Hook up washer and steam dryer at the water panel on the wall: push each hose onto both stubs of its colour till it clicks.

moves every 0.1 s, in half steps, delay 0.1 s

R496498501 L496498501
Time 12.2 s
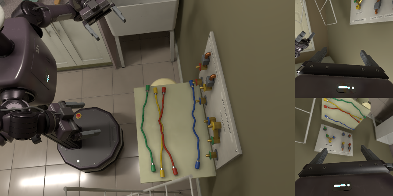C567 R442693316561573531445510583110e338675259 L456684399561507421580495560110e395743482

B503501497
B510503489
R500500502 L500500502 B520506478
B529509468
B537512460
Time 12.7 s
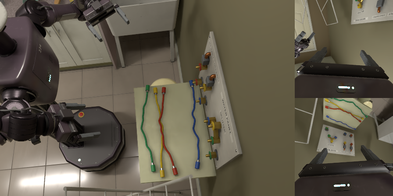C567 R443693314562573529449510586110e339675261 L461683396557507418582494556110e402743482

B544514453
B549515448
B552515445
B552514444
B551514444
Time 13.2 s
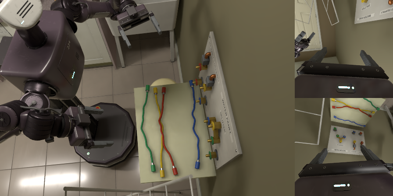C567 R457693307566573516467510594110e342675274 L491684384540507409592495540110e445743480

B547513448
B542512454
B535511462
B528509470
B518506479
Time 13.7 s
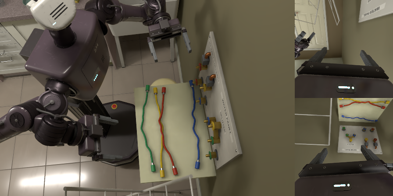C567 R467693296568573503485510598110e348675287 L514684366522507403598495522110e492743467

B509503490
hold
hold
hold
hold
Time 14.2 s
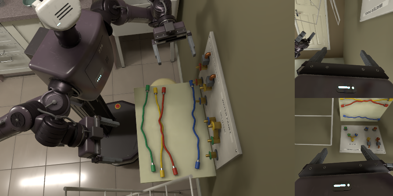C567 R466693295568573502487510599110e348675288 L514683364520507402598494520110e496743465

hold
hold
hold
hold
hold
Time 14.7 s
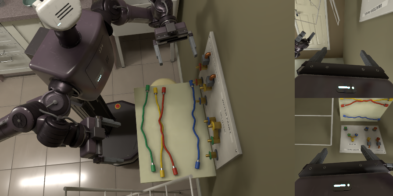C567 R467694295568573502486510599110e349675288 L516684364520507402598495520110e496743465

R486494501516498500460 L500514497501498514460
R477490500534498501460 L507532492502496529460
R470486498550498501460 L510546487504494540460e493498513
R463484501561496500500 L512558486504492553460e492492525
R457478504574498500460 L511572488505486567460
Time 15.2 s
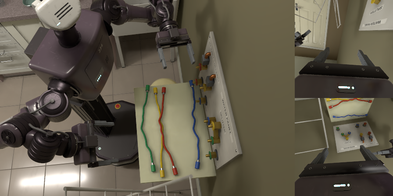C567 R461691295568568530484474595090e346685287 L518694361521516404594524524078e494743468

R454474506582500501460 L511584488505480577464
R459476510585502504466 L511592488504476582500e487504510
R469482512584502510500 L511594491502472583500e485500517
R482486517579498516500 L511594494502468583500e485510504
R495488522576496521500 L508594497500464584500e485520491
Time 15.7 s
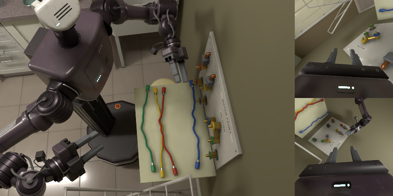C567 R452685297565530570489413548041e345707288 L521719357523537410543579543042e491745470

R512492528571496531500 L506594498499460582500e487510506
R529494533564496539500 L504592499500456580500e487504510
R548494544559496545500 L502592503499452575500
R564494551554500552500 L499590506497448574500
R586500557546506558500 L499588506495446571500
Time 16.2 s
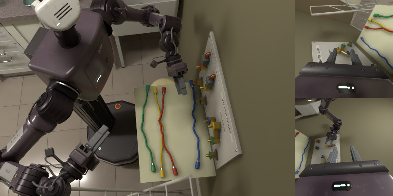C567 R460684305557507582520402495041e354721282 L523743357525552419466584543042e487748471

R604510563539512561500 L501586507496444565500
R614524563529522559500 L502578509495444558500
R616538559521528555500e565436438 L503570510496446549500
R613552555513534548500e574426441 L500566513497450541500
R611566550506540543500 L501562517496452537500
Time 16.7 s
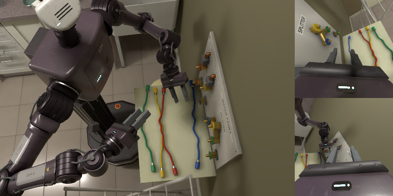C567 R493691322567518572563435458041e374707263 L524767358533566432411546502042e476757467

R603582543501542537500 L502560522498452532500
R597594538497544531500 L503558523499452531500
R589602531493546523500 L500558526501452530500
R581610528489548519500e637422493 L499562531502450529500
R568614528487548510500e654432510 L499564537502446529500
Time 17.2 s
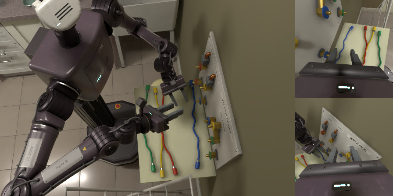C567 R517714331581538544559451435041e396689256 L524782364539576447409521463042e469762465

R559618529484548502500e670456528 L496566544505444529500e456524471
R548622531486548496500e683492546 L496566552507440528500e447528463
R537622534490548490500e683528566 L493570559510436528500
R524622530494550487500e669560583 L493570565513432526500
R513622520499552483500 L496566569512428521500
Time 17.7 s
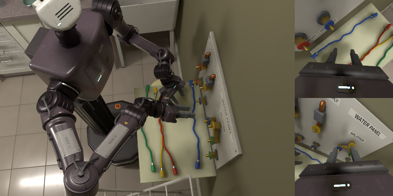C567 R532747339592539500525444421041e442681265 L524801377539589476442503419042e456768458

R505626496503556482500 L500558571512426516500
R502626473509560483500 L505550570513426510500
R497624451513560484500 L511540565511428504500
R494622438517558486500 L516534559510430497500
R495612433520554487500 L518532552509434493500
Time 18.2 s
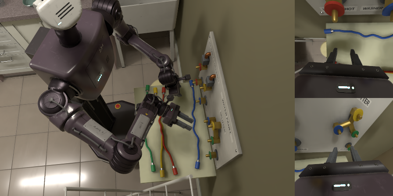C567 R534781332584527453470450418041e468709287 L526816396532594512508509401042e454768459

R496602431521552488500 L521528545508436488500
R500594433527550489500 L520526541508436484500
R503586439531546488500 L520524538508436478500
R505576445536544487500 L519524533508440475500
R509566450538542487500 L518524529509446473500
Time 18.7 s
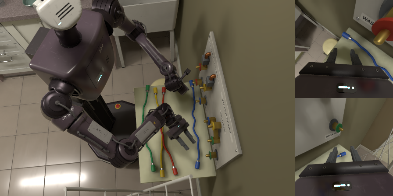C567 R535810313554536424426479436041e459739296 L532825409530586541570509430042e468763462

R512556457540538486500 L516520526508450471500
R513546464540536486500 L513516523505454468500
R512538470539534484500 L512514521507460467500
R513534474539532484500 L513512520507464467500
R515528478540532486500 L514508517507468467500
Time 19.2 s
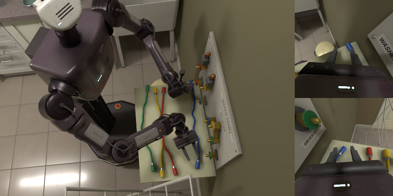C567 R539824303534559427407510465041e451751302 L537830416533573560593487465042e479759459

R514524479539530484500 L514506514507472467500
R509520483534526485500 L516502513503478469500
R509516485531524488500 L514498512503482472500
R508512488527520489500 L510498510504486476500
R507508492521516488500 L508498507504490479500
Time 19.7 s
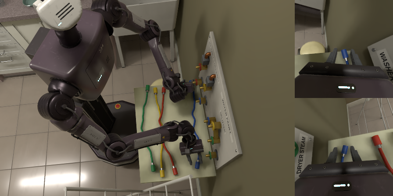C567 R542829299525576440404527493041e447756306 L541831419537561570592464483042e485757455

R501504494512510493500 L504498505501494489500
L501496502500498497500
hold
L497498500
hold
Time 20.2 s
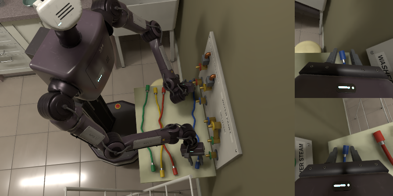C567 R543830298525580445405531501041e446757308 L542831420539557572589458486042e487756453

hold
R497496500 L496498498
L494498499
R497496500
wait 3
R502512499499498506500 L509510498499498508500
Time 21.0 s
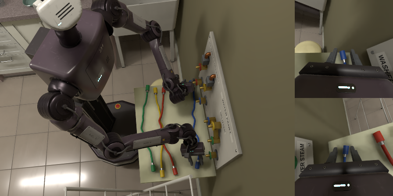C567 R543830298525579445405531501041e446757307 L542831420539557572589458486042e487756453

R504526499499496511500 L519520498498496520500
R506532501499498511500 L516528498496496524500
R504532499499498511500 L509530498496496524500
R500528500500498510500 L500524500498498520500
R497518500501500507500 L497516500498500514500
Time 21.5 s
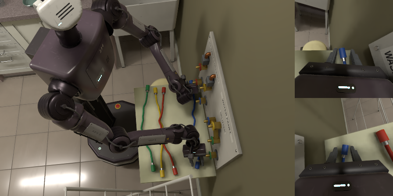C567 R545837297519581444402522499041e453755314 L545837420526564572596473490042e485759446

L497506500499502508500
R496500501
L496500498500500500500
R496500501500500500460 L497500500500500500460
R496500501500500500460 L497500500500500500460
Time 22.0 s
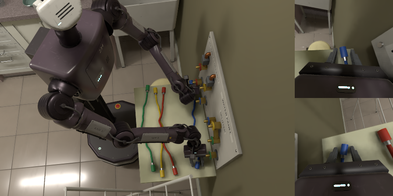C567 R545840298516581444402519499041e456753318 L545839420521566572597480489042e484760444

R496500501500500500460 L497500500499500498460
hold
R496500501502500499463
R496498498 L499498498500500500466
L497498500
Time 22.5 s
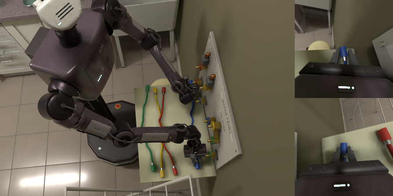C567 R545840298516582444402519499022e456753318 L545839420522567571597480489023e484760444

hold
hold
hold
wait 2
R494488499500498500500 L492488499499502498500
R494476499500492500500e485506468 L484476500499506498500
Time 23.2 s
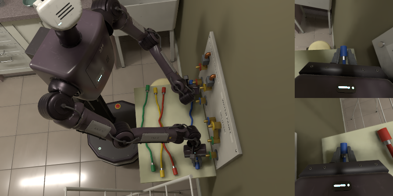C567 R544839298516582445402519498022e455753317 L545839420522567571597480488022e484760445

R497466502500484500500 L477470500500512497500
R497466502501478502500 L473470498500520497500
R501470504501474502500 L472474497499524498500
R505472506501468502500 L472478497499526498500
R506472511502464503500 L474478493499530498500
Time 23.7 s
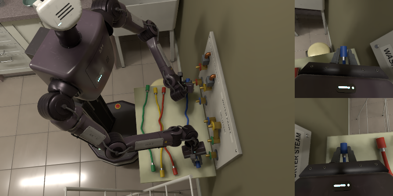C567 R545831299527582450404518476022e447756305 L538831419537567564593478470022e483758459

R504472512502464503500 L476476489498532497500
R507470515501464504500 L475476484498530497500
R505470519501462507500 L477476480499530498500
R506468523502462506500 L483474475500530500500
R506466526501462507500 L485472471498530501500
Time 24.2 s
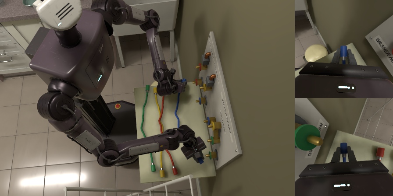C567 R547823304539585464418514444022e441756299 L532825414555567549580476445022e487750468

R503458533499460508500 L486470463498530501500
R500448538497456510500 L487466454498532501500
R495442542495454509500e503496495 L489460445498536501500
R492436545492454509500 L494458441500536500500
R488430546488454507500 L497460438502536499500
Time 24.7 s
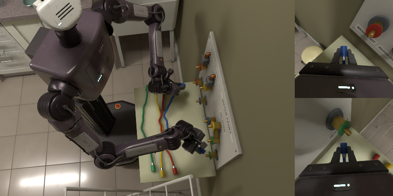C567 R547809315544587477448504415022e440756297 L529815401567568529558476422022e494744469

R482428548487456506500 L499462437503534500500
R475426546484458502500 L499464437503534500500
R471424544480460501500 L501464438502534499500
R467420545477462500500 L503464436502534499500
R465418546476462499500 L506466437502532499500
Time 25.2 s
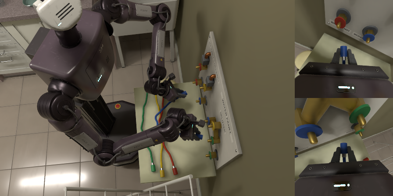C567 R541788327550584482486487402022e438760303 L530805383573568507529478407022e500739464

R470424542475466497500 L511470443503530498500
R480434536476472496500 L515474452503526498500
R496454527485482497500 L521482468502518499500
R505474516492490499500 L523488484500510497500
R506486508 L513494494
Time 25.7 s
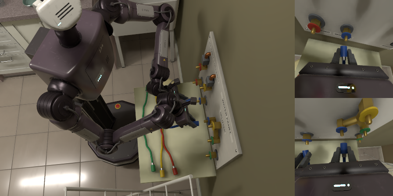C567 R537773335557580480508470405022e440763314 L535800372575566493509479403022e504735460

L503498498
hold
L496498501500500500500
hold
hold
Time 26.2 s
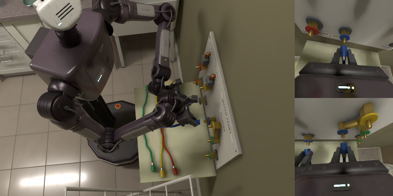C567 R538773336557580480508470405022e440763314 L536799372575566493509479403022e505735461

hold
R497500500
hold
L499498498
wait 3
R499498498500498500500 L497500500499502506500
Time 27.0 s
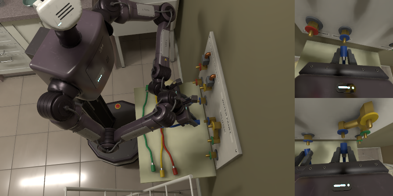C567 R538773336557580480508470405022e440762314 L536800372575566493509479403022e505735460

L500500500499506511500
R499496498 L500498500500508516500
R500496500500498500500 L500496500498510517500
R500496500 L500500500498508517500
R503496500498498501500 L503498500498508514500
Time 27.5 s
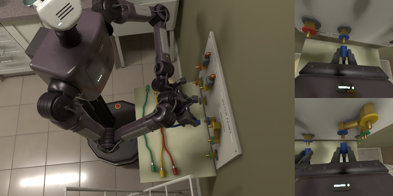C567 R538773336557580481510470405022e441762314 L537800372565575487505479402022e494745466

R507498499 L508500501499504508500
R513498500 L515498503500502503500
R520498502 L521498501
R522498503 L524498501
R522498503 L523498500
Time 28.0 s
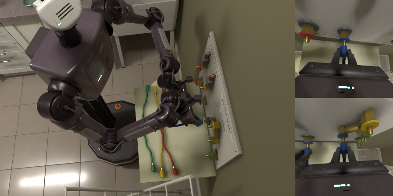C567 R543773336557580480510469405022e445759312 L541800372560578485503479402022e491748466

R521498501 L524498504
R524498501502500499500 L529498505
R530498502 L537498504
R534498501 L541500503
R537498501 L545498505
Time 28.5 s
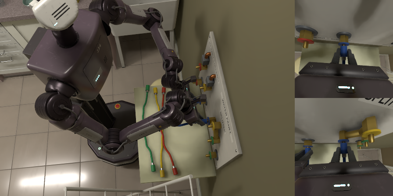C567 R546773336555581481511470405022e450756312 L543800372559579484502479402022e491749464

R537498501 L547498504
hold
hold
hold
R534498501 L547500504
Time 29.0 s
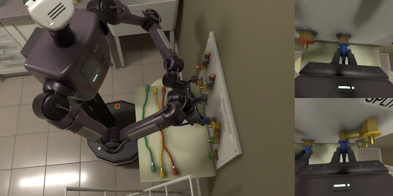C567 R546773336555581480511470405022e451755312 L544800373558580484502479402022e491749464

R535498503 L549500504
L551500506
R535498503 L552500504
hold
hold
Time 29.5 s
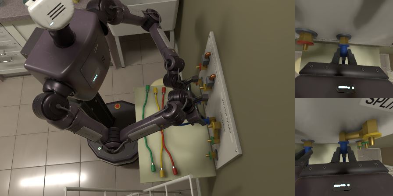C567 R547773337555581480511470405022e452754311 L545800373558580484502479402022e491749464

hold
R523498500 L532498502
R510498500 L515498503
R502498499 L503498500
R494498499501500494520 L496498501499498496520
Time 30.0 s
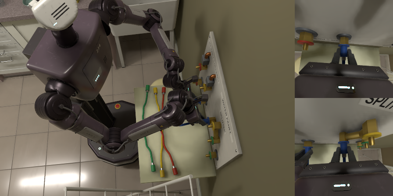C567 R547773337555581481511470405022e449757312 L545800373559579485503479402022e491749465

L496498501
hold
hold
hold
hold
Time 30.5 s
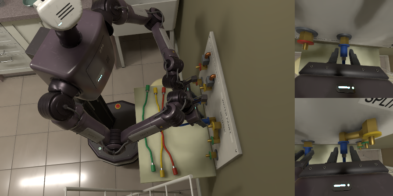C567 R547773336557580481510470405042e448757311 L545800373560579485503479402042e491748466

hold
L497498500
R497498500
R500498500 L500500500
R498494501 L498496501
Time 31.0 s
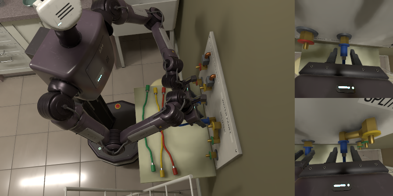C567 R547773336557580481510470405042e448757311 L544800373560578485503479402042e491748466

R488480504500500503500 L487482503501502504500
R476468509499500506500 L475468504502504506500e473530486
R471466508e486520560 L471466508e473528486
R471468505503500498500e480516536 L472468510500498500500e474526487
R470478498511502491500 L475476510499494498500
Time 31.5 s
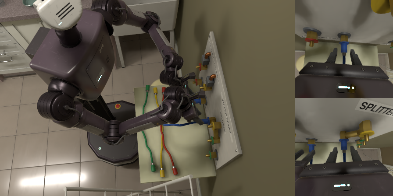C567 R542766338556581482511471405042e445762324 L539793375558580484502479402042e484754464

R468484492518502488500 L475484510498490497500
R462494484528504483500 L468492515496484498500
R458500482535506477500 L465496520493478498500
R454508475538510474500 L463502524492476496500
R454516468541512475500 L463510527493472498500
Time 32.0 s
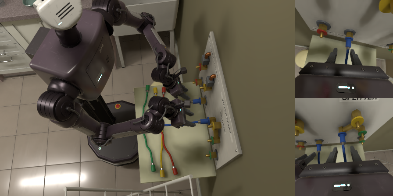C567 R532765334569572500502497400042e426768317 L531791380562578490518474405042e480755469

R452530459540516476500 L462518533493468501500
R451540452537520479500e349474410 L457528536494462502500
R455554444529528485500 L457536542497460505500
R463568437522534493500 L458544544497458510500
R472576436513540500500 L461548544499458511500
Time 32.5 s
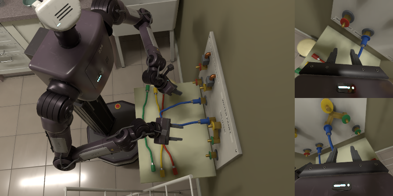C567 R520778320580559503482529406042e391762297 L520800390559580508551471419042e474756472

R479584435504544505500 L464550541500458513500
R484592438499546511500 L469550538501460514500
R487594439496548514500 L467550536504460515500e449530477
R491588443494548515500 L469548535505462516500
R493586449492548519500 L469546532505462516500
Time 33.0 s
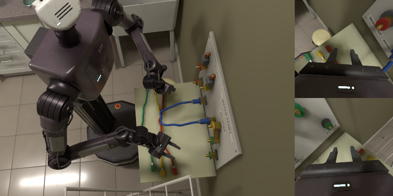C567 R516802303568566469442525423042e391764299 L511814401539587530582482445042e461763468

R495584455491546520500 L472544530507464515500
R498582458492546519500e596516521 L476544527507466515500
R500578462494544518500 L477546526506468513500
R499570467494538518500 L479546522504472512500
R497554480497526512500 L484538515503480508500
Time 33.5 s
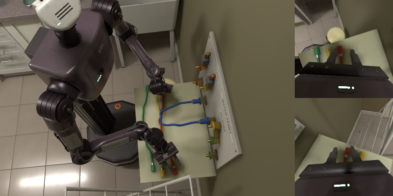C567 R515823292540572444414509449042e410767304 L505826407517589543596496471042e454767462

R498538491498514507500 L491530507502490503500
R498518497 L494516502
R497504500 L497502500500500500500
hold
hold
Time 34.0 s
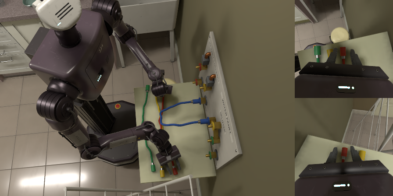C567 R515830289531573439409503458042e418768309 L504831409511588546598499478042e453768460

R500510500500502500500 L499510498498500501500
R500520503 L499522498
R501522504502502499500 L498526501
R498524501 L498524501
R498524501 L497524500
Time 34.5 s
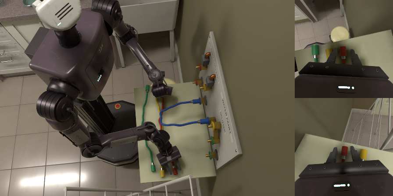C567 R515836290530573439409504459042e419769312 L504836408511589545598500478042e454768459

R497522502500500500500 L497522500499500498500
R498518501 L498520501
R497514500 L498514501
L499508498
R498502501
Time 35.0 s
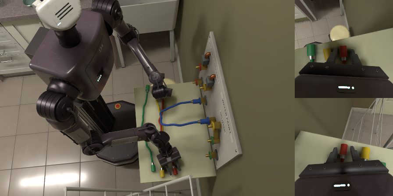C567 R515840290530573439409504459042e420769314 L504841408511589545598499478042e455768459

L497500500
R500498500500500500460 L497500500500500500460
R500498500500500500460 L497500500500500500460
R498498501500500500460 L497500500500500500460
R497498500500500500462
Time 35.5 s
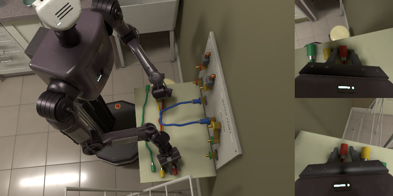C567 R515840290530573439409504459024e420769314 L504841408511589545598499478042e456768459

hold
L503500500499500498466
hold
hold
L498500501
hold
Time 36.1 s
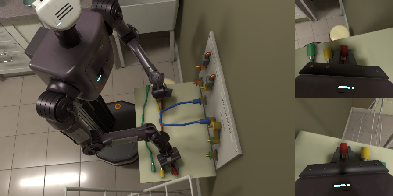C567 R515840290530573439409504459021e420769314 L504841408511589545597499478021e456768459

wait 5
R500478503500496497500 L500486503499502498500
R499456506502490496500 L502472503496506498500
R500432510504480492500e454494458 L506462501495514497500
R504414515507470487500 L510460500491520495500
R506406521509462485500 L516462500488526492500
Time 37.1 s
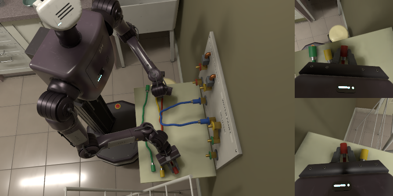C567 R516829292540573445414509449021e410768306 L505835408516590541595496470021e454766464

R508400527508460484500 L518466501488528492500
R509400534507460487500 L520468499488528492500
R510402541508460488500e444490494 L519468498487528493500
R509406547507462489500 L517470496488528492500
R508408552507464492500 L518472493488528492500
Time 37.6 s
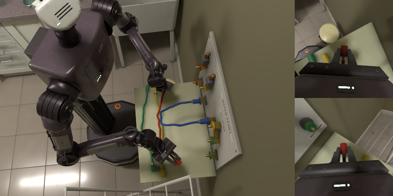C567 R518805299563570468437522425021e395766302 L510827408530592525585486450021e455761474

R509414559505466496500 L519472492488528492500
R508422568503468498500 L519472492488528492500
R509430575502470499500 L518472491488528492500e515468534
R508434581501474502500 L515474490489526493500
R507440586500476503500 L514474492491524492500
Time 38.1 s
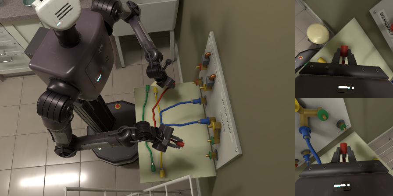C567 R521780319573568494467527410021e396770316 L516818406542591503565472430021e461751486

R508448591497478502500 L515474490490524490500
R508458593496480501500 L514476489490524490500
R506462595496480501500 L514476489491522492500
R505468596495482504500 L514476489491520492500
R506472597495484504500 L513478490491520492500
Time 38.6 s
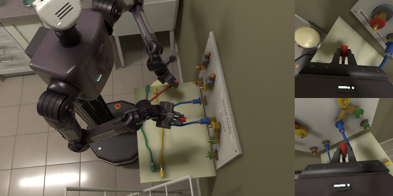C567 R523769341571570505483523404021e407771317 L520812403548587486548461421021e466741493

R506478597494486502500 L511478491494520492500
R506482597493486501500 L511478491494520492500
R506484597493486501500 L513480490493520491500
R507486599494486502500 L513480490493520491500
R507488599492486503500 L511480491491518492500
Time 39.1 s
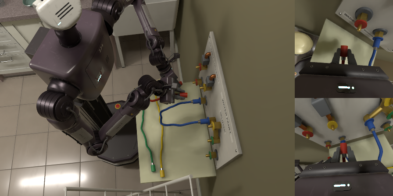C567 R526763372569572510497516401021e432766315 L524806400550581469526452416021e469732498

R509490598491488502500 L515480493491518492500
R512492592493488501500 L518480493494518492500
R515492580494490499500 L521482494495514494500
R518494558497492500500 L522488495496510495500
R519496533497496500500 L520492497498506497500
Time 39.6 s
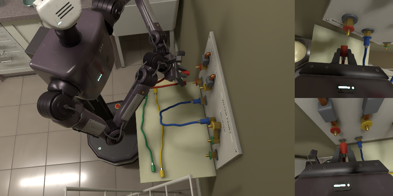C567 R530761397567574511508508401021e447760325 L530802399550575456510445417021e470727500

R510498513500498500500 L510494497
R500498503
hold
hold
hold
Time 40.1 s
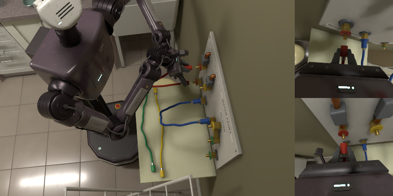C567 R533761400566574512509508401021e449759327 L532801399550574455508444417021e471727500

hold
R510498497 L510500500
R520498497 L523498500
R524498498500500500500 L526498500
R524498498 L526498500
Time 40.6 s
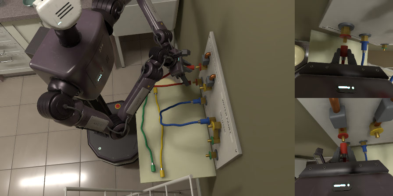C567 R537761400566574512509508401021e450759329 L537801399550574455508444417021e472728499

R523498500 L524496501
R521496501 L522496503e512502493
R524498501 L525498503500500497500
R531498501 L535498503
R534498501 L539498504
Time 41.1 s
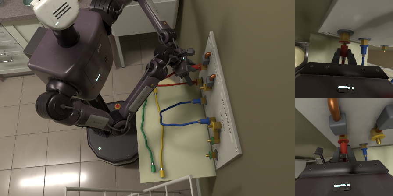C567 R541760400565575511509507401021e452757332 L540801399549574454507444417021e474730497

R540498502 L542498505
L542498505
hold
R537500501
hold
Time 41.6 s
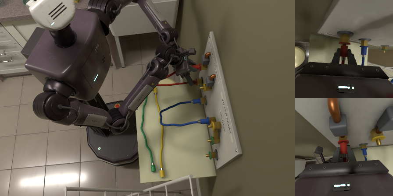C567 R541760400564576511509507401021e453756334 L541801399547575454507445417021e474730496

L542498505
R537498501 L547498504
L552498504
R538498503 L558498505
R538498503e517486486 L561498505
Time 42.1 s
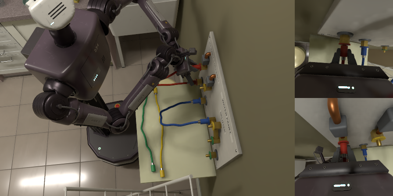C567 R542760400564576511509507401021e453756334 L542801399547575454507445417021e475731496

L558498505
hold
hold
R524498501 L537498504
R511498501 L520498502
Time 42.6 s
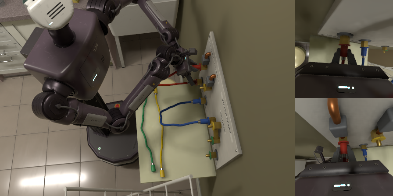C567 R542760400564576511509507401021e454755334 L542801399547575454507445417021e475731495

R502498499 L506498501
R496498498502500496521 L494498499499496496521
R496498498
hold
hold
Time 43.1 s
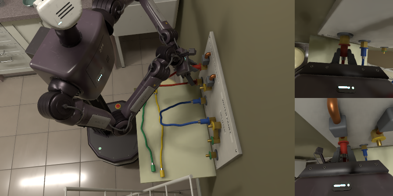C567 R542760400565575512509508401022e453757332 L542801399549574454507444417024e474729497

hold
R495498497
hold
L497498500
R499498498
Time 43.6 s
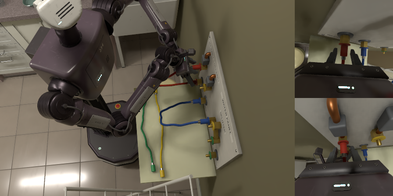C567 R541761400566574512509508401042e452757331 L541801399550574455507444417042e473729498

R500498500 L500498500
R497494500499500498500 L500496500
R488482497498502494500 L491484507502504503500
R475472494500502490500 L480472516502506506500
R468468492500502490500 L477468519
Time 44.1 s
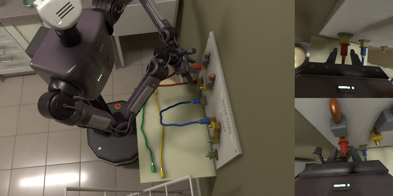C567 R539757400569572511509507401042e453756328 L540798401547575454507445417042e473725499

R469468487501504492500 L475472520501498502500
R466468471505510496500 L478478527503492500500
R461472454507516499500 L479490535506486501500
R455478434512524503500 L477502542508476504500
R453484415517532505500 L471512546509470505500
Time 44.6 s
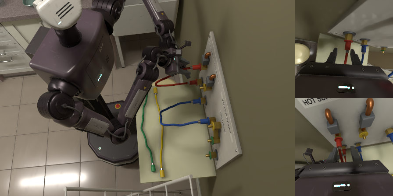C567 R530750390572569506496512401042e449758321 L534794410550578463517449416042e473712504

R452494405515534506500 L467520545511468504500
R454506401515536506500 L464528541512468506500
R457518401514534504500 L459530535512470506500
R460528402512532506500e439514449 L454532529511472504500
R461536403509530508500e431514458 L449534523511472504500
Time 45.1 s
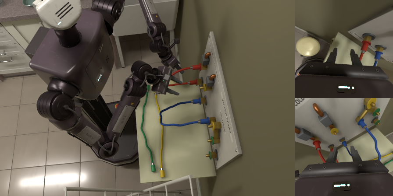C567 R519752366569572495468524408042e439762309 L526801420554583484542458419042e471713504

R461542406507528509500e429512462 L445532518509474505500
R463550409506526511500e427508466 L444532514509476505500
R466556412506524511500e426506475 L442532511509478505500
R467560417504524512500e427502479 L443532505509478505500
R465564418503524513500e432498482 L443530502509478505500
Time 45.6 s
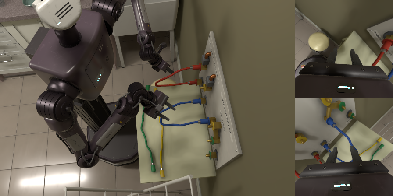C567 R508767339557580483442526423042e414765298 L509811425550586506563468429042e468725502

R468566421503522513500e435494483 L440528499508478504500
R467570424502522512500e440494486 L441526496507478505500
R465574428500524513500e448490486 L441526496509478508500
R465576433499524511500e456488484 L441526491509478508500
R466578435499524511500e465486482 L446524487508478507500
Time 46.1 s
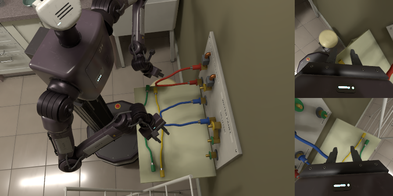C567 R501785320544586474425519437042e400763295 L496818424543588521577477441042e474732496

R466582438497522512500e475486482 L452522485509478508500
R468584444496522511500e482486481 L457518481510478510500
R468586447495524509500e491486482 L460518478510478510500
R469588448493524511500 L466518476509478508500
R470588452493522511500 L467520475509478508500
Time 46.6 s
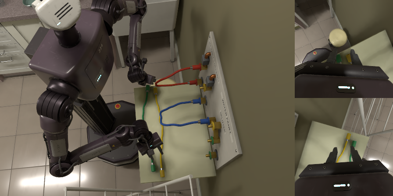C567 R492809303528589463411509455042e393759290 L484824419529588537590488457042e470747486

R472584458495520509500 L474522477509480508500
R477576467495516507500 L478522482508484507500
R484558480497510505500 L484522487504490505500
R490538490498506501500 L492520493502494503500
R496518498 L496512498
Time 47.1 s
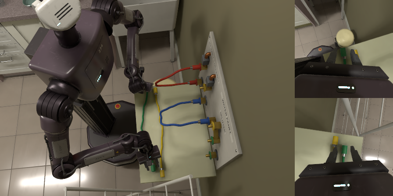C567 R486830294515588456405501469042e396759289 L478830413517587547596497471042e464759474

R498504501500500500500
hold
R498498501
R498500501 L500502500
R500514503 L500514500
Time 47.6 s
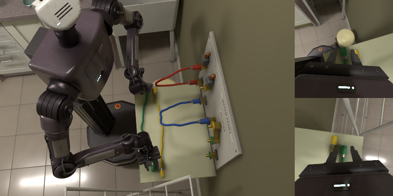C567 R486831294515588456405500469042e396759289 L478831413517587547596497472042e464759474

R498528504 L500528500
R498534504 L500534500499500498500
R500534503 L500534500
R500528503 L500528500
R498518501 L498518501
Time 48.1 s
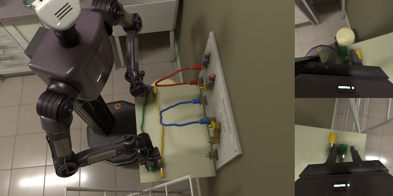C567 R486839294515588456405500469042e398760290 L479839413517587546596496472042e463760472

R498508501 L498508501
hold
hold
R497500500500500500460 L498500501498500501460
R497500500500500500460 L498500501498500501460
R498498501500500500460 L498500501500500500460
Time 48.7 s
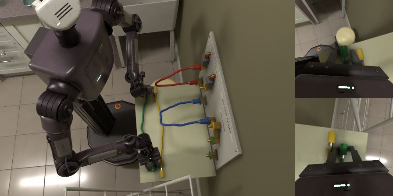C567 R486841294515588456405501469042e398760291 L479841413517587546596496472042e461761471

hold
hold
R498498501500500500468 L498500501500500500469
L498500501
hold
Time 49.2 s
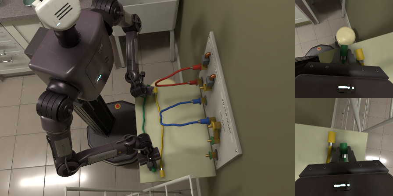C567 R486841294515588456405500469021e398761291 L479841413517587546596496472021e462761471

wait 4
R504480499500496500500 L498484497499502498500
R513460500500490503500 L498466491496508498500
R530446502502476506500 L501458479490518497500
R547440504503464508500 L504456463486528496500
R555438505502456509500 L505456452484534492500
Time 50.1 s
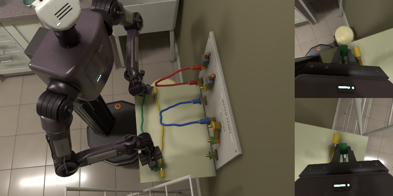C567 R491832294518589459410498457021e397761292 L479834409523589539593493463021e467758473

R559442509499452508500 L506460444482534494500
R562446514498452507500 L506460434483534495500
R562450517498452504500 L506458424485532494500
R561452518498452504500 L505456417485532494500
R558454518495452504500 L504454415488530494500
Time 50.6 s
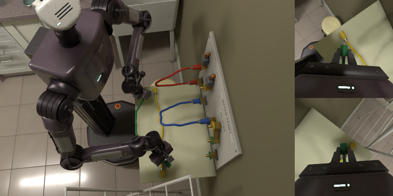C567 R508817298528591469439492421021e405766300 L481822391537591516575480437021e478756468

R557458516494454502500 L503450413491528495500
R557464514494456499500 L503448413491526495500
R556466509493456498500 L501444415489526496500
R555468508493458498500 L500442416489526496500
R553470506493460498500e547492495 L499440419491524495500
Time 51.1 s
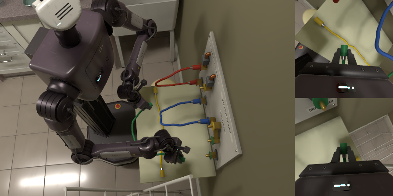C567 R523808301538590477474487404021e414767303 L482810369543590498557471423021e482758458

R552474504492462496500e547488488 L499440422491522495500
R550478501492468496500 L500442426492522496500
R545484502495476497500 L499448434492522496500
R535488503498486497500 L499460450492518496500
R524492504499494498500 L499472467493514498500
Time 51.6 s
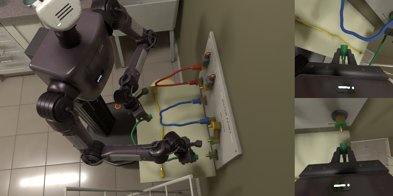C567 R538802301546587485506481402021e426764302 L482794348544588481538463415021e482762444

R511496504 L499486486
hold
hold
hold
L498498501
hold
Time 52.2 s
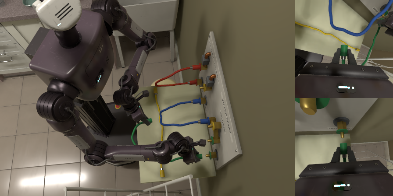C567 R541801302547587486508480402021e429763301 L483790343544587476533460414021e481762441

R500498503500498500500
hold
R498496504500500500500
hold
hold
hold
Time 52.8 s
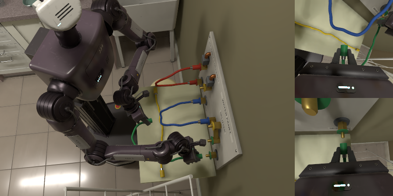C567 R541801302547587487509480402021e429763302 L483790343544587476533460414021e481762441

R511498504
R524498504
R527496504
R525498506
R524498504
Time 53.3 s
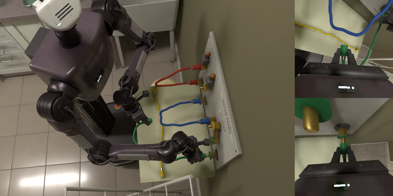C567 R547801303547587487509480402021e434761302 L483790343544587476533460414021e481762441

R524496504
R525496506
R532496505
R537496504
R541496506
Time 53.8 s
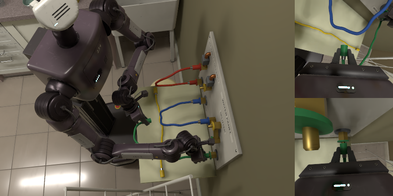C567 R549801303545588486509480402021e439759303 L481790343544587476533460414021e481762441

R539496504501500492500
hold
R534496504
hold
R532496505
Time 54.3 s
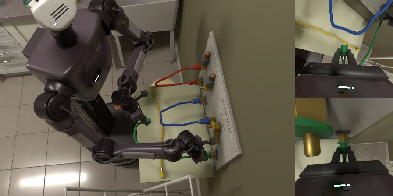C567 R550801303545588486509480403021e440759303 L481790343544587476533460414021e481762441

R524496504
R511496504
R502496503
R497496502501500494521
R497496502
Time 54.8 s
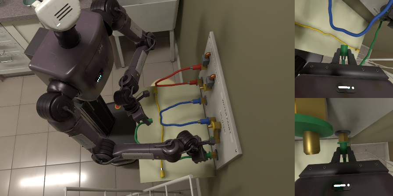C567 R550801303546587486509480402021e437760302 L483790343543587476533460414021e481763442

R498496504
hold
hold
hold
hold
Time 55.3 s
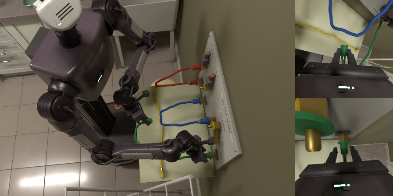C567 R550801303548587486508480402042e437760302 L483790343544587476533460414021e481762441

hold
R501498502
hold
R500496503
R491484505500500503500
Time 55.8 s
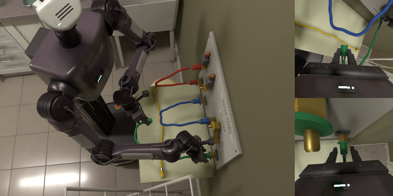C567 R550801303548587486508480402042e436760302 L483790343544587476533460414021e481762441

R482470507498500507500
R481468508 L500498500500502500500
R485472507 L504496499
R483476504502500499500 L516492495499502498500
R477478503502498496500 L527486489499504496500
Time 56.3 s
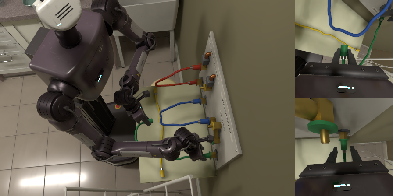C567 R546794304546588486509480402042e436762306 L485790342544587476532460414021e481763441

R464482503501498492500 L540474486498506494500
R450484501503496488500 L552462484497508492500
R438488499503494485500 L559454484495510491500
R432492495503496485500e417514482 L560450483497512490500
R429494495503496488500 L565452479497510490500
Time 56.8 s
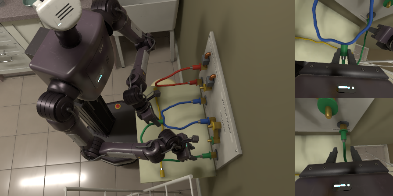C567 R534790304555583489510481402042e423767307 L498781338547583471523456413021e480763440

R431494491503496490500 L570460472497508490500
R434494488 L572470465498508491500
R439494487499498498500 L570478462499508493500
R443496486497500500500 L569488458502506493500
R446496484496502501500 L566494455503506495500
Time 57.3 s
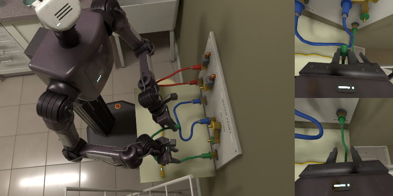C567 R514789300560579491511481403042e400768307 L519772327550580467512455411021e479763429

R452496482497502502500 L564500452503504498500
R457498481495502504500 L562504453503504498500
R458498482 L562506456503502498500
R458496485497502502500 L560506463503502498500
R463494489 L547504478
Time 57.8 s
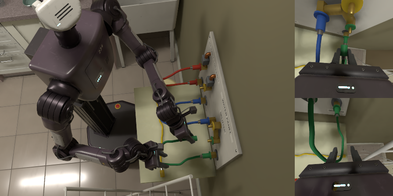C567 R503788295559580488510478403042e393768308 L535774315551580468509458409021e482759417

R471494492499500498500 L532500492
R483496498 L516498500
L502498503
hold
R500500503
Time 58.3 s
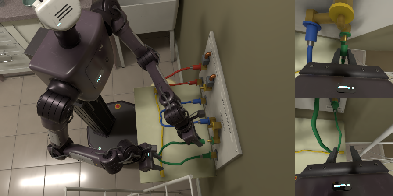C567 R498787293559580487510477403042e387767309 L541774313551580468508459409021e484756412

hold
hold
hold
L498496504
L499496506
R498498504
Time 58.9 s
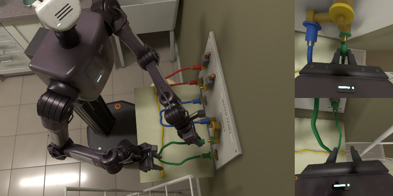C567 R498787293559580487510477403042e387767309 L541774313551580468508459409021e484756412

hold
hold
hold
L511496504
L524494504
L529494505
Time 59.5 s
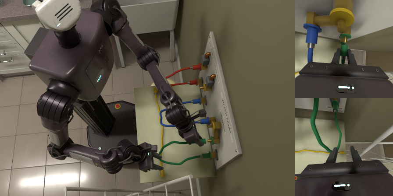C567 R498787293559580487510477403042e387767309 L543774313551580468508459409021e484756412

L528496506
L528498506
L531498506
L535498505
L541498506
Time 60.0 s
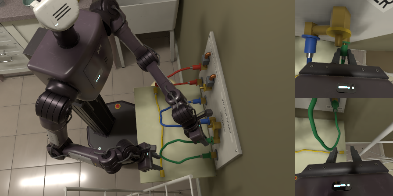C567 R496787293559580487510477403042e387767309 L548773313549581468507460409021e485755409

L541498506
hold
hold
hold
hold
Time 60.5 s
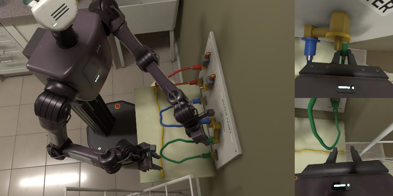C567 R497787293559580487510477403042e388767309 L549773314549581468507460409021e485754409

L519498505
L508498504
L500498503
L492498503498498497521
L492498503499498498500
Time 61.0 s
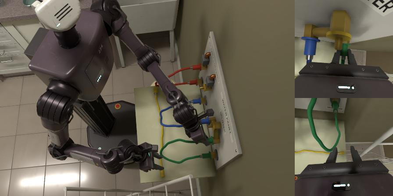C567 R499788293559580487510477403042e388767309 L549773314550580468508459409021e485755410

hold
L495498504
hold
hold
hold
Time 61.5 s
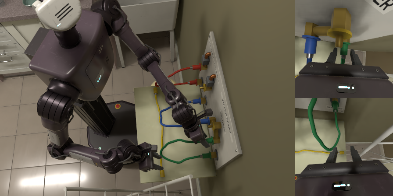C567 R498787293559580487510477403042e387767309 L548773314551580468508459409042e485755411

hold
L500498503
L500498503
L498494504
L490480510501502502500
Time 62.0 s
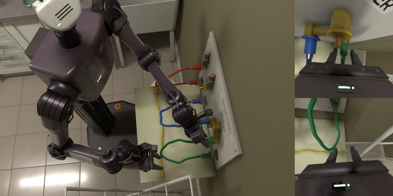C567 R498787293559580487510477403042e387767309 L548773313551580468508459409042e485755411

L481468515501504504500
R498502501500504500500 L480468516
R496504501500506497500 L480476516501500502500
R490510500502512496500 L473482524501498502500
R484512502503518498500 L465484533500496503500
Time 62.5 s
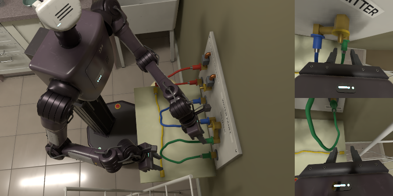C567 R497789293559579485504478403042e383765309 L543766318548582468508460409042e482757411

R477512503503522498500 L457492542500494503500
R471510502503520498500 L453498547500492503500
R470510504503518498500 L453504550500490503500
R473508504503518498500 L455508549499490506500
R474508503503516498500 L455514546499492506500e475520533
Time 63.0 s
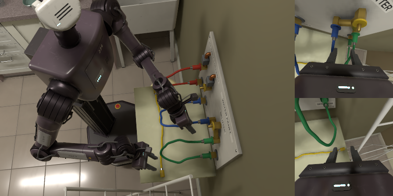C567 R491792293557579477487481403042e372759307 L532766329548583471515459410042e478762419

R474510503503516498500 L453516547501490504500e477518539
R471512505505518496500 L450520556501488504500
R469512507505518496500 L443526560499488506500
R471518508505520496500 L437536568499486506500
R473524508505522496500 L434544571501484504500
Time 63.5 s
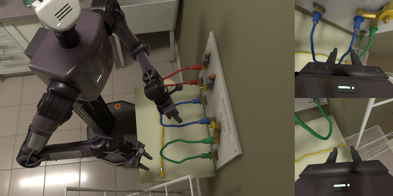C567 R483796294555578471471486405042e363750299 L518772343547585476527460412042e472767432

R478530507505524496500 L434550571501482504500
R483534508505524493500 L437558568502480506500
R488536507504522492500 L441564567504480505500
R491538507502522493500 L441568565504480505500
R495538509504524492500 L446572561502478503500
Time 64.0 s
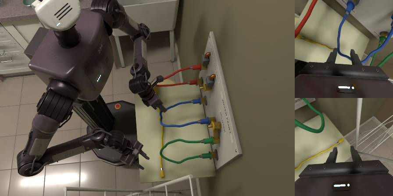C567 R478806296552577463449493414042e368748290 L499790363547587487545463419042e475762459

R499540508503524490500 L449576558504476502500
R503542508500524490500e529542536 L454580557505474503500
R509542505500526490500e532544541 L456584558508472504500
R517542499498528488500 L465584561511466504500
R523540494498532488500 L473580565512462503500
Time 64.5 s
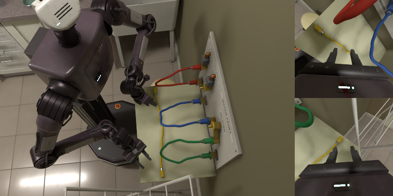C567 R480818297549572451429500429042e376759301 L487813380546589505566470432042e481756464

R531532491500534490500 L484568569515458503500
R539526484498534491500 L495552571519454505500
R544520478498532491500 L505534570521452504500
R546514474499532493500 L512520570521454504500e451520506
R544514472499530496500 L515514564519456505500e455518505
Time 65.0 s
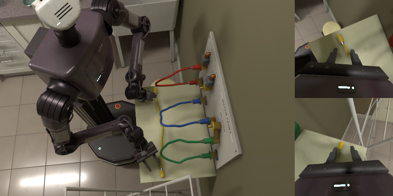C567 R492826291536568436411506455042e394770316 L487826399533586539591482462042e471760466

R540516476499526496500 L518514558519460505500
R529518482500518497500 L515516542515472503500
R518520488499510498500 L509518524508484501500
R505512493 L502510512503492500500
R499502498500502500500
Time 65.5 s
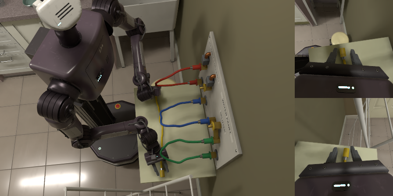C567 R499830287528566431405508469042e407772322 L490830409519582555598488483042e466763465

hold
hold
hold
hold
R499500498 L500500497
R498500497
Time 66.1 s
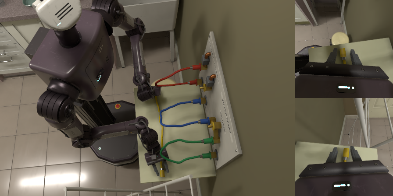C567 R499831287527567431405508470042e407772322 L490830409519582555598488483042e466763465

R498498497 L499500498
hold
hold
R497514502502500499500 L500514500502500499500
R492528503 L500530500
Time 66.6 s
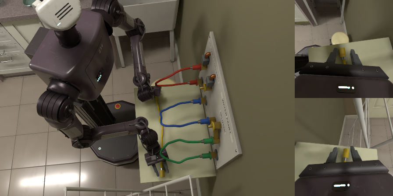C567 R499832287528567431405508470042e407772322 L490831408520581555598488483042e466763464

R492532503 L499534498
R494530502 L498532501499500498500
R497526502e503498498 L498526501
R498520501 L497520500
L497510500
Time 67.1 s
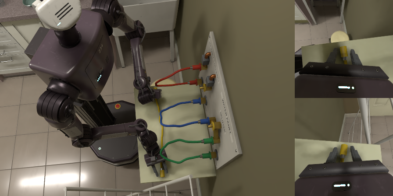C567 R498840287528567431405508470042e407772323 L491840408520581555598487483042e466764462

hold
R498498501500500497460 L498500501500500500460
R498500501499500498460 L498500501500500500460
R497500500500500500460 L498500501500500500460
hold
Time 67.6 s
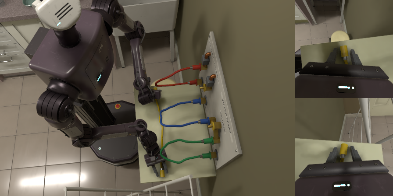C567 R498840287528566431405509470038e407772323 L490840408520581555598487483041e465764462

R500498500500500500469 L500500500500500500466
R499498498500500500500
L498500501
hold
hold
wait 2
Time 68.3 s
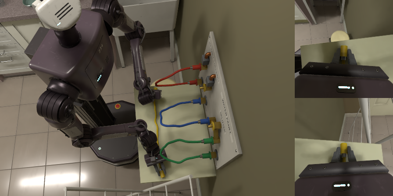C567 R498840287528567431405509470021e407772323 L491840408520581555598487483022e465764462

R499482508499494498500 L499486493499504498500
R502464519499486496500 L501470482499510498500
R504454537501474494500 L504464463496520498500
R508450555499462493500 L506464447493528498500
R511450562500456490500 L510464438493532498500
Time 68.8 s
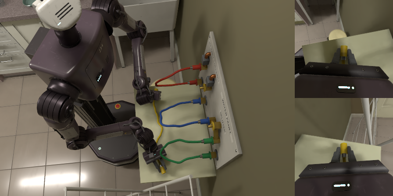C567 R499831295543565438413512452021e398771318 L492833401529582549594485470022e470763460

R514450563500454490500e449482452 L513464439493534498500
R519446562501452492500 L518460442493536498500
R521442562499450493500 L522454447493536498500
R523434561501450494500 L528444452492536499500
R528426557500452497500 L533434458492538499500
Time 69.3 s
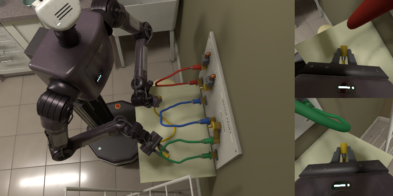C567 R505815312571561464444517419021e386765304 L497821385544584531578481441022e478761457

R531422549499454498500 L538424464492538496500
R536418543497456500500 L541420468492536496500
R539416533496460501500e518480452 L543416474495534497500
R538416526494464502500e528486462 L542416479495534497500
R539416520492468503500 L545416482495532494500
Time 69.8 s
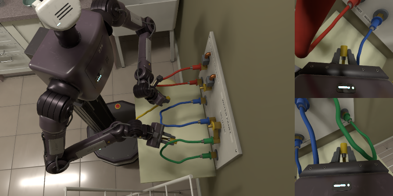C567 R515793322579561492480514403021e389759292 L509799377553584508553475419022e480758462

R538416516489472506500 L544414485495530494500e481508508
R538416513487476506500 L544414488497530492500e470516501
R540416509484480505500 L544414491497530492500e468518492
R542418508482482507500 L545414489497528492500e468522479
R545422505481484508500 L547416491498526491500e466528463
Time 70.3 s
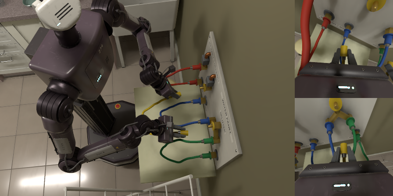C567 R526772324577564500499501400021e402763295 L521777373557581491529470409022e474760463

R547428504481488505500e624520598 L548424493498524491500
R544438504484490505500e614504588 L546436497499522493500
R537458504488494504500e583490556 L537456498501514494500
R529476505491496502500 L528474500499508496500
R512488503 L516488500
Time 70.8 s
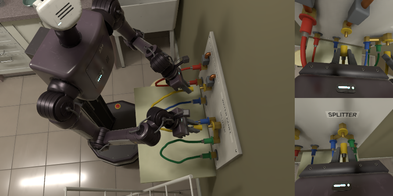C567 R539756325574567498509487401021e433766317 L534760372559578479509467406022e465768449

R500494500
hold
hold
hold
hold
R508498501 L508498501
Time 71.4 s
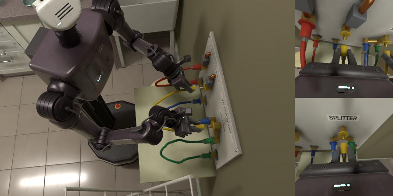C567 R539755325574567498509486401021e433766317 L535760372559577478508467406022e465768448

R518498503 L520498502
R522498503 L525498503
R521500501 L524498501
R520498502 L524498501
R521496504 L522498503
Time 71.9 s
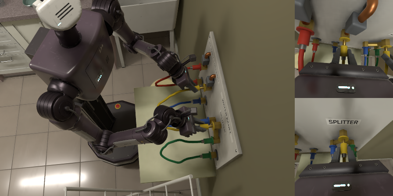C567 R545755325574567498509486401021e437763312 L541760372559578478508467406022e465769444

R520498502 L524498504
R527498502 L529498505
R532498502 L537498504
R535498503502502499500 L539498504
R542498505 L547498504
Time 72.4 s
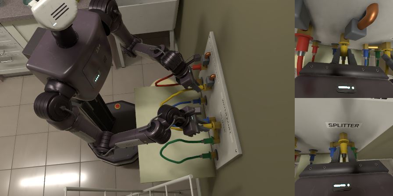C567 R547755325573568497509486401021e441761311 L543760372558579479508468406022e464769438

R547498504 L552498504
R547498504
hold
L544498503
hold
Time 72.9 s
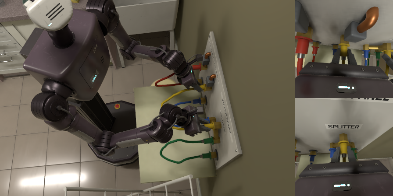C567 R548755325572569497509486401021e443760311 L544760372556580479508469405022e464769435

R538498503 L542498505
R527498502 L530498502
R511498501 L514498502
R503498500 L503498500
R496498501501500494520 L496498501499498496520
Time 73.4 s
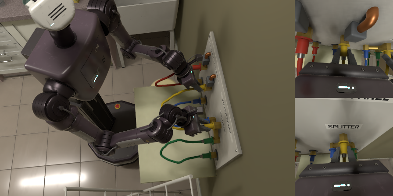C567 R548755325573569497509487401021e441762312 L544760372558579478508468406022e465769440

R496498501 L496498501499498496500
R497498502
hold
hold
hold
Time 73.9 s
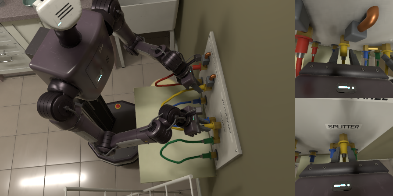C567 R548755326574568498509487401036e439762311 L544760372559578479509468406042e466769443

hold
hold
hold
R500498500
L500498500
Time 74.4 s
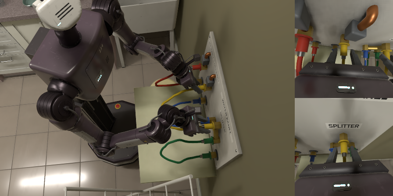C567 R548755326574567497509487401041e438763311 L544760372559577479509467406042e465769443

R500498500 L501498502
R498496501 L498496501
R484484502 L487482503
R470468501500500497500 L475466504498500501500
R460454498501500489500 L464452500496500498500
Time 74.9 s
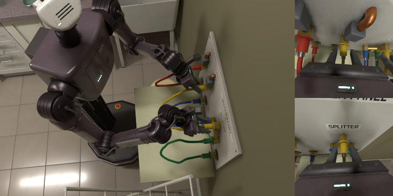C567 R546753325574567498509487401041e438764316 L543758373559578479509467406042e465769441

R454446493502500480500 L457442494494496489500
R450436489502500473500e460512473 L453434483492494483500
R451430483502500470500e452508449 L452432472489494483500
R455432479502500470500e443502441 L453434463489494483500
R461438480502498470500e437500440 L459442464490494485500
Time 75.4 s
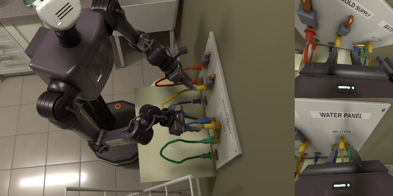C567 R535739323586551498506487401041e430767313 L532743369568570476508460409042e474765445

R470450485501498476500e445498454 L468456472493494488500
R481466492502500483500e462498472 L477468480494496492500
R490482497501500492500e479498483 L487484493
L494496499499500498500
L500498503
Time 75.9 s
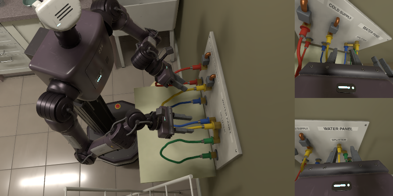C567 R529727319594535500504487401041e417767303 L524732362575561475508454412042e487758443

hold
hold
hold
R496498501 L496498501
hold
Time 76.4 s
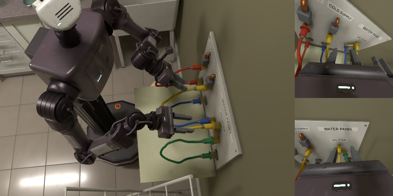C567 R529728319594535500504487401041e417767303 L525732362576561475508454412042e487758443

R497498502 L497498502
hold
hold
hold
hold
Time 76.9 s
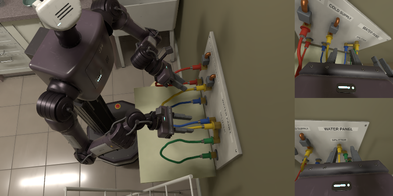C567 R528728320594535500504487401041e417767303 L525732362576560475508454412042e487759443

hold
hold
hold
hold
hold
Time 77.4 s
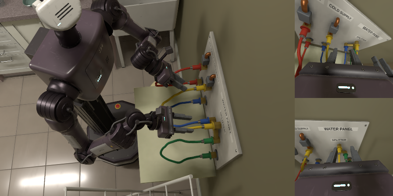C567 R528728320594535500504487401041e417767303 L525732362576560475508454412042e487759443

done
